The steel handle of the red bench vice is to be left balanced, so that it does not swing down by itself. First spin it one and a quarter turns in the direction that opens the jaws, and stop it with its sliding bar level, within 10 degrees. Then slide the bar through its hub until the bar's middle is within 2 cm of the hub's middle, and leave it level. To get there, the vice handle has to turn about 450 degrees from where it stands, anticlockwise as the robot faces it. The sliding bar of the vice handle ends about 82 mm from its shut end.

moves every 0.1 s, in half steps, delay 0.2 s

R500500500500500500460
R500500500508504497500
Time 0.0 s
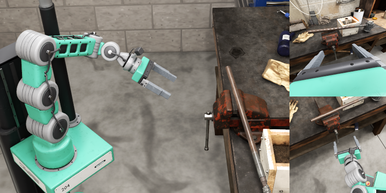C540 R516783599583549475477489403110e406708565

R503498499520510494500
R504496500537520490500
R509496500552528486500
R511496500569538482500
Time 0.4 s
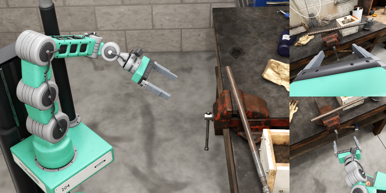C540 R517783599584549476470504405102e406708564

R513494501583546480500
R513492501591550477500
R513494501596552477500
R513494499597554478500
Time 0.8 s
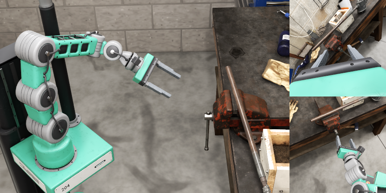C540 R519782599584550478447563443070e405708563

R513492499597554479500
R515494500596554481500
R513494499596554481500
R513492499596554481500
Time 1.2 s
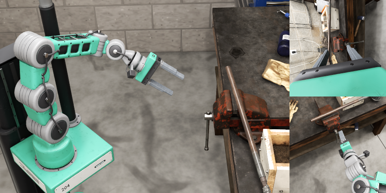C540 R522780599583552481449585508070e405708562

R513492501596556481500
R515494500595556483500
R515494500595556483500
R513492499594556485500
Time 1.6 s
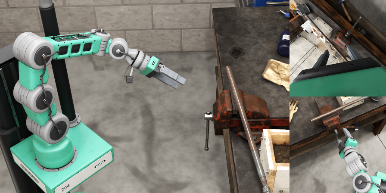C540 R525779599583553484477560577070e405708561

R511492500594556485500
R513494499596556486500
R515494500596556486500
R514492498595556488500
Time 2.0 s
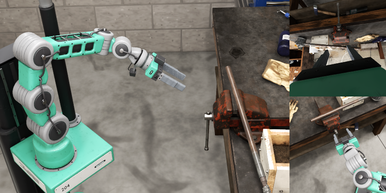C540 R528778599583554487518497598070e404708561

R513492499594556489500
R513492499596558490500
R513494499594558489500
R513494499596560490500
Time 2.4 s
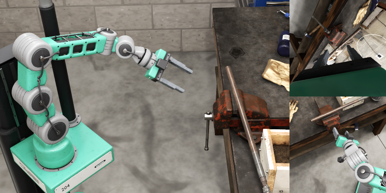C540 R531776599583556490549438560070e404708560

R513492499595560492500
R513492499595558494500
R513494499595560494500
R513494499588556495500
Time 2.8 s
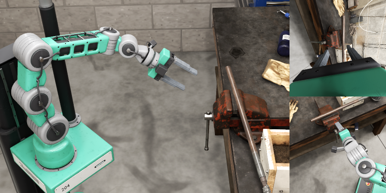C540 R534775599582557493555418485070e404709560

R511494500574548496500
R509494500559536495500
R505496498543528497500
R503498499525516498500
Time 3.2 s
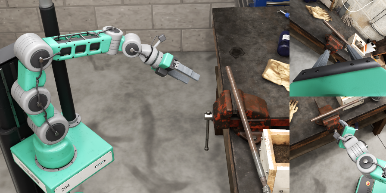C540 R536774599582557496538441429070e404709560

R502500501511506500500
hold
R500500500500500500500
hold
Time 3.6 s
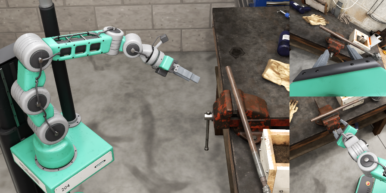C540 R537774599582558496532450419070e404709560

hold
hold
R500506500e502502501
R500518500e502514501
R500532500e502526501
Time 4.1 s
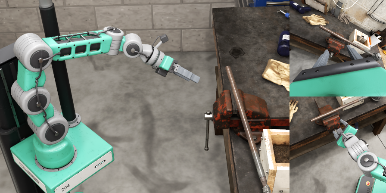C540 R537774599582557496532450420070e404709560

R500544500e502534501
R500544500e502534501
R498538499e500534500
R500532500e500532500
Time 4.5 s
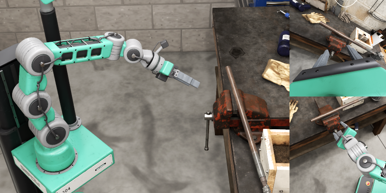C540 R537783599582558496532450420070e405715560

R500528500e500532500
R500530500e500532500
R500530500e500532500
R500530500e500532500
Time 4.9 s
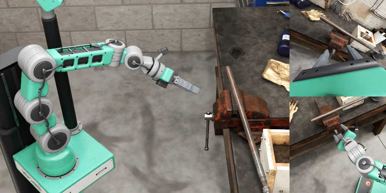C540 R536789599582557496532450420070e405722560

R500532500e500532500
R500532500e500532500
R500530500e500532500
R500530500e500532500
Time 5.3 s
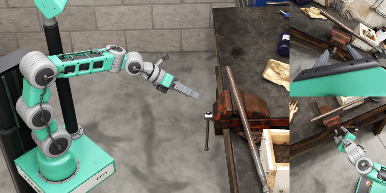C540 R536795599582557496532450420070e405728560

R499534497e500532500
R500532500e500530500
R500530500e500530500
R500528500e499532497
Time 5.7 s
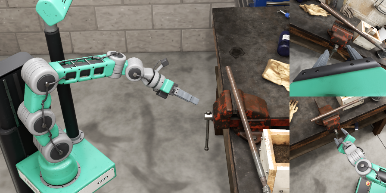C540 R536802599582557496532450420070e405735560

R500532500e500532500
R500530500e500532500
R500532500e500532500
R500530500e500532500
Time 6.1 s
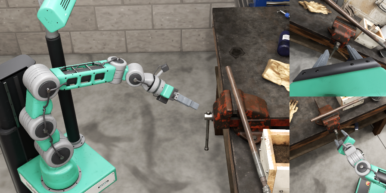C540 R537808599582557496532450420070e405741560

R500532500e500532500
R500530500e500532500
R498528499e498532499
R500522500e496532498
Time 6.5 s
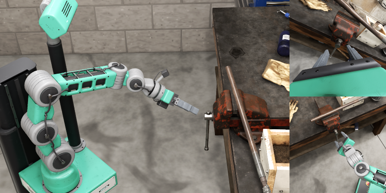C540 R537815599582557496532450420070e405748560

Re497522497
hold
hold
hold
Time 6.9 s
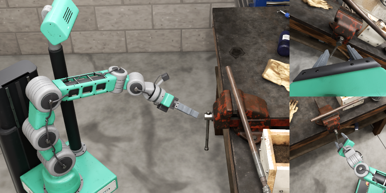C540 R537817599582557496532450420070e404752560

hold
hold
R510530498500500496488
R522560499500500491500
R538592499499500487500
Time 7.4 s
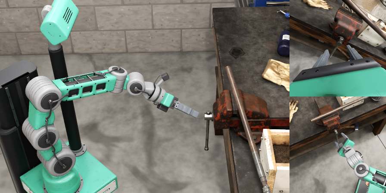C540 R537819599582556496531449420070e405752561

R545602498499500482500
R550602496498500479500
R550586496499498478500
R543564497500498480500
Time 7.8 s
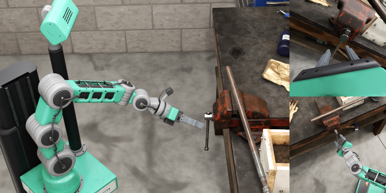C540 R546839599588548495525446420058e418756569

R537546497499498482500
R529526500500500485500
R522516499500500489482
R513506499
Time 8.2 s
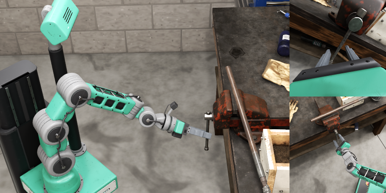C540 R554849598593537496519443420058e429762576

R509502500
R504500500
hold
hold
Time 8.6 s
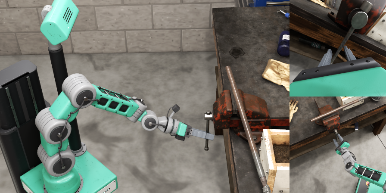C540 R556850598594535496518442420040e431764577

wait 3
R499500488494502499500
R498498475487504499500
R497494462478506499500
R498488451472508499467
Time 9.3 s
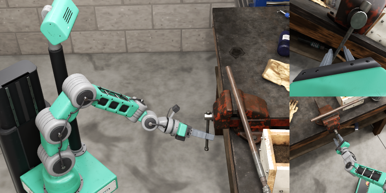C540 R556850596594534494517439423040e432764577

R498476440466512498500
R497464433460514497500
R498450436457512494500
R497442442456512491500
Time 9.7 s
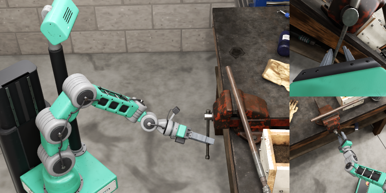C540 R555845584593530479511422438041e432764577

R498436451455510489500
R497432462452508490500
R500426471445506491500
R500424480437504494500
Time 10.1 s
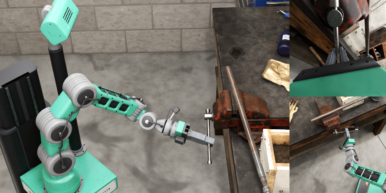C540 R555833574593515466503406466014e432764578

R501424494426502498500
R501422503419500501500
R502422516416500502495
R502422525416500502500
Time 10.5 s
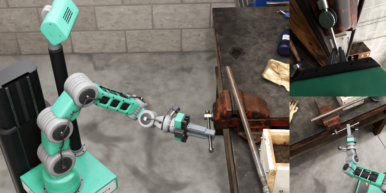C540 R555815572593493463502403523011e433765579

R503430537419500501500
R502436545419498501500
R504444554419498501500
R503452563419498501500
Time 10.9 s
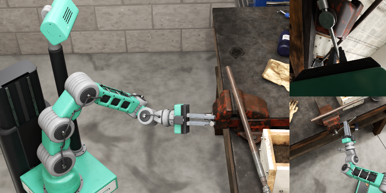C540 R555803579593477471503427569011e433765581

R504464570416498502500
R504474574418498503500
R504486576418498503500
R505498577418498503500
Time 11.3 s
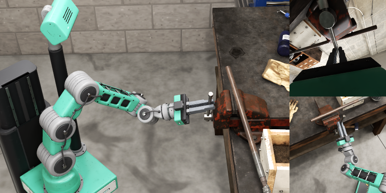C540 R555795592594467489504479598011e433764581

R504510576418498503500
R504520576415498504500
R504532570417498505500
R504544565417498505500
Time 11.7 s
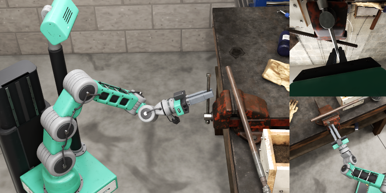C540 R556796608594468508504537593011e432761580

R503556558414498506500
R503562552414498506500
R502566540416498507500
R501572531416498507500
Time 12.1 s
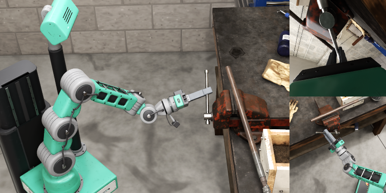C540 R556806620595480524503583556011e431759577

R501576518414498506500
R500578509414500506500
R502580496414500506500
R501578487415500504500
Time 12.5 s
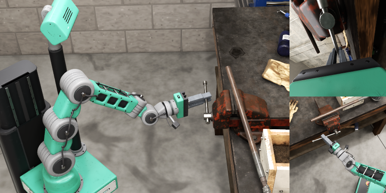C540 R556821625595500531500600500011e431758576

R501576474415500504500
R499572467417500505500
R500568456416500507500
R499562447419502506500
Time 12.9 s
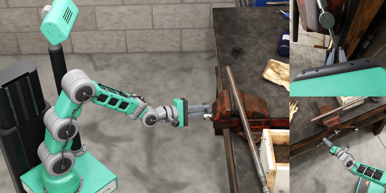C540 R556837621595519525499582443011e432759576

R498548445429502503500
R499536449437502503500
R499522458455502502500
R500516470466502502535
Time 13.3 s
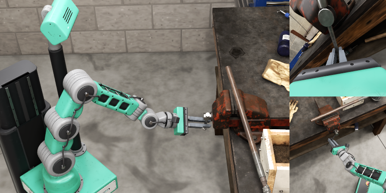C540 R555847610594531512497543410011e433760577

R500512480479502502500
R500508489488500501500
hold
R501502498
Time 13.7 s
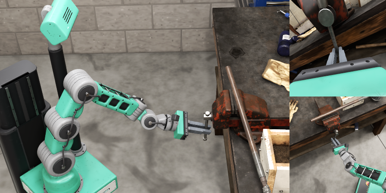C540 R555849606594533506497526404018e433760578

hold
hold
hold
hold
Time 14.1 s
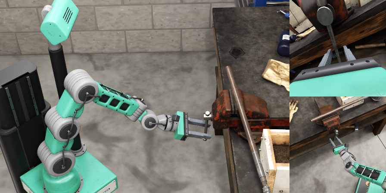C540 R555849606594533506497526403046e434760578

hold
R491496500
R479492497503502499500
R464488497513506499500
R452488499528510501500
R454490499549516504500
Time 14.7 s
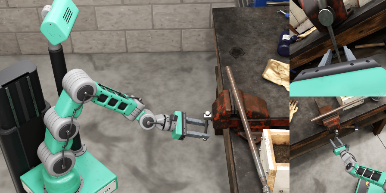C540 R551848605594533505495530405046e431759577

R462496501570524505500
R477504503590532505500
R487510505602536506500
R496514505610538507500
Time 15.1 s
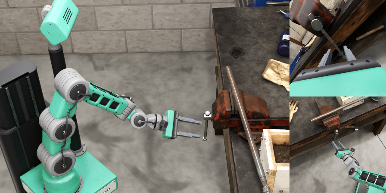C540 R543847606594533506480569430046e425757576

R500514504615540507500
R500516504615542507500
R500514504618542506500
R499516506618540506500
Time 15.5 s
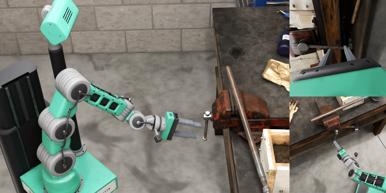C540 R543850606594533506466594507046e427758578

R500516504618540506500
R502514505617540508500
R505514504615540507500
R512514503607538506500
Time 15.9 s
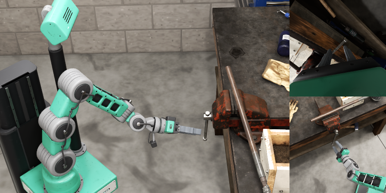C540 R543853608594533506479544587046e429760579

R520518504594532505500
R531516505575524505500
R538518504555518505500
R539516502534512502500
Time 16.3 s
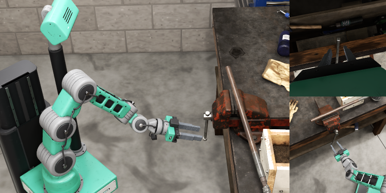C540 R547856609594532506498489599046e433763582

R535514500517506501461
R526510501506502501500
R517506501
R508502501
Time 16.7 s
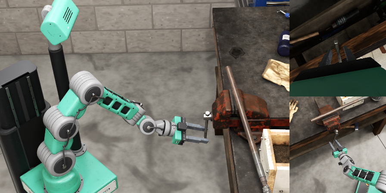C540 R554859609594533506504472596046e438766583

hold
hold
hold
hold
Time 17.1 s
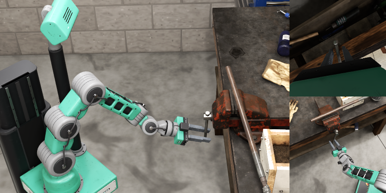C540 R555860609594533506504472596021e439767583

hold
hold
R499502487491500500500
R500506471479500502495
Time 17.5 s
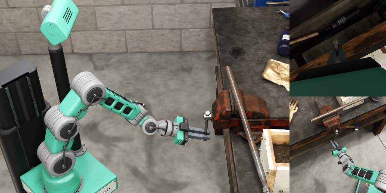C540 R555860609594533506504473596011e439767583

R498506451467500501500
R497504437455500502500
R497494422445500502500
R497484409434502501500
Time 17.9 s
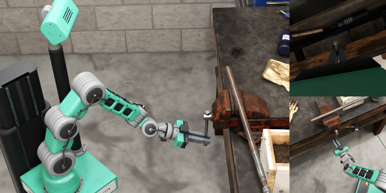C540 R555861600594534499503495600011e439766582

R496474404429502502500
R496462406427502503500
R497450413428502501500
R497442418428502501500
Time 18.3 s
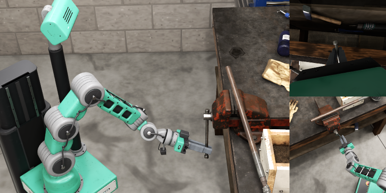C540 R554856582593531483502544590011e438765579

R497432427428502501500
R498424436428502501500
R499414449428502501500
R498410460430502500500
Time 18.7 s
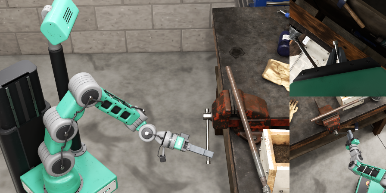C540 R554843566593520469501583555011e436763576

R500416471436502500500
R499428482448502499500
R500446491461502498500
R500460496474502499500
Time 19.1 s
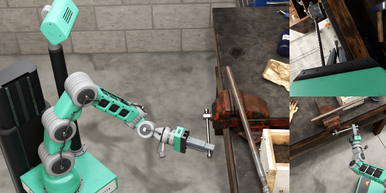C540 R553826560593505463500599513011e433760575

R501478498485500500500
hold
R500498500501500498500
hold
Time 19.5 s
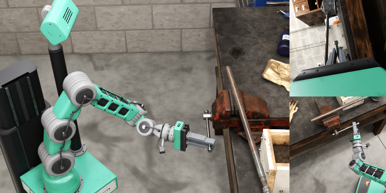C540 R553821559593500463499600500011e433760575

hold
R501500512
R502500525
R502500540
R503500547
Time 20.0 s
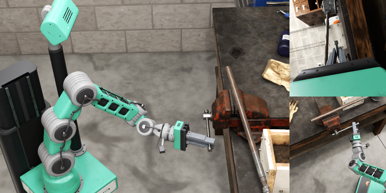C540 R553821562593500462500600500011e433761576

R502500554
R502500555
R503500552
R502500545500498500535
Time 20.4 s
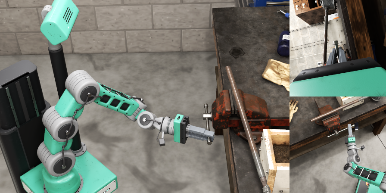C540 R554821572592500462500600500011e435763581

R501500531
R502500521
R502500510
R500500504
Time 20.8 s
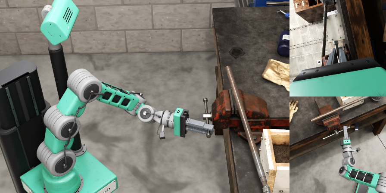C540 R554821579592500462500600500016e435764585

hold
hold
hold
hold
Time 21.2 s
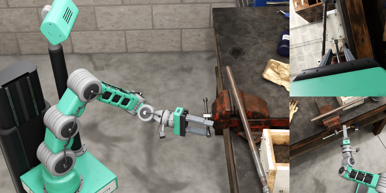C540 R554821580593500462500600500046e435764585

hold
R486500498500500500524
R469500497
R445500495
R428496494501500503500
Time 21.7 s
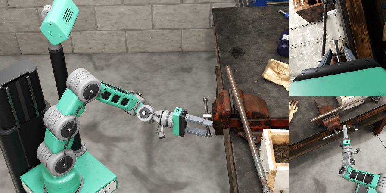C540 R551821579593500463500600500046e434764584

R412482492501500513500
R406468489502502525500
R415460489501502533500
R433462492501502533500
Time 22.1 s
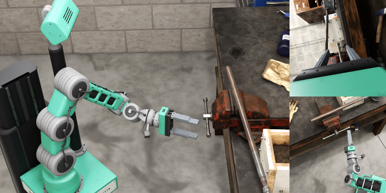C540 R534818578593508463492600500070e419756576

R460476496501500522500
hold
hold
hold
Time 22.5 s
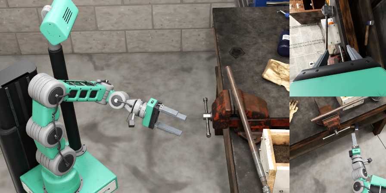C540 R525813577590522463477597501070e406751563

hold
hold
hold
hold
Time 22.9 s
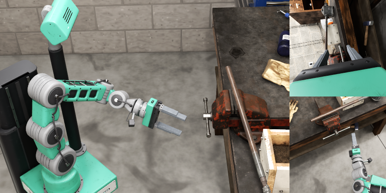C540 R525813577590522463476597501070e406751564

hold
hold
hold
hold
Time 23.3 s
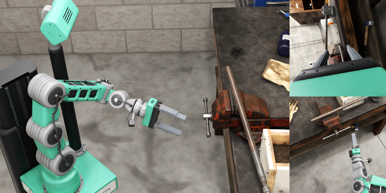C540 R525813577590522463476597501070e407751564

hold
hold
hold
hold
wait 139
done
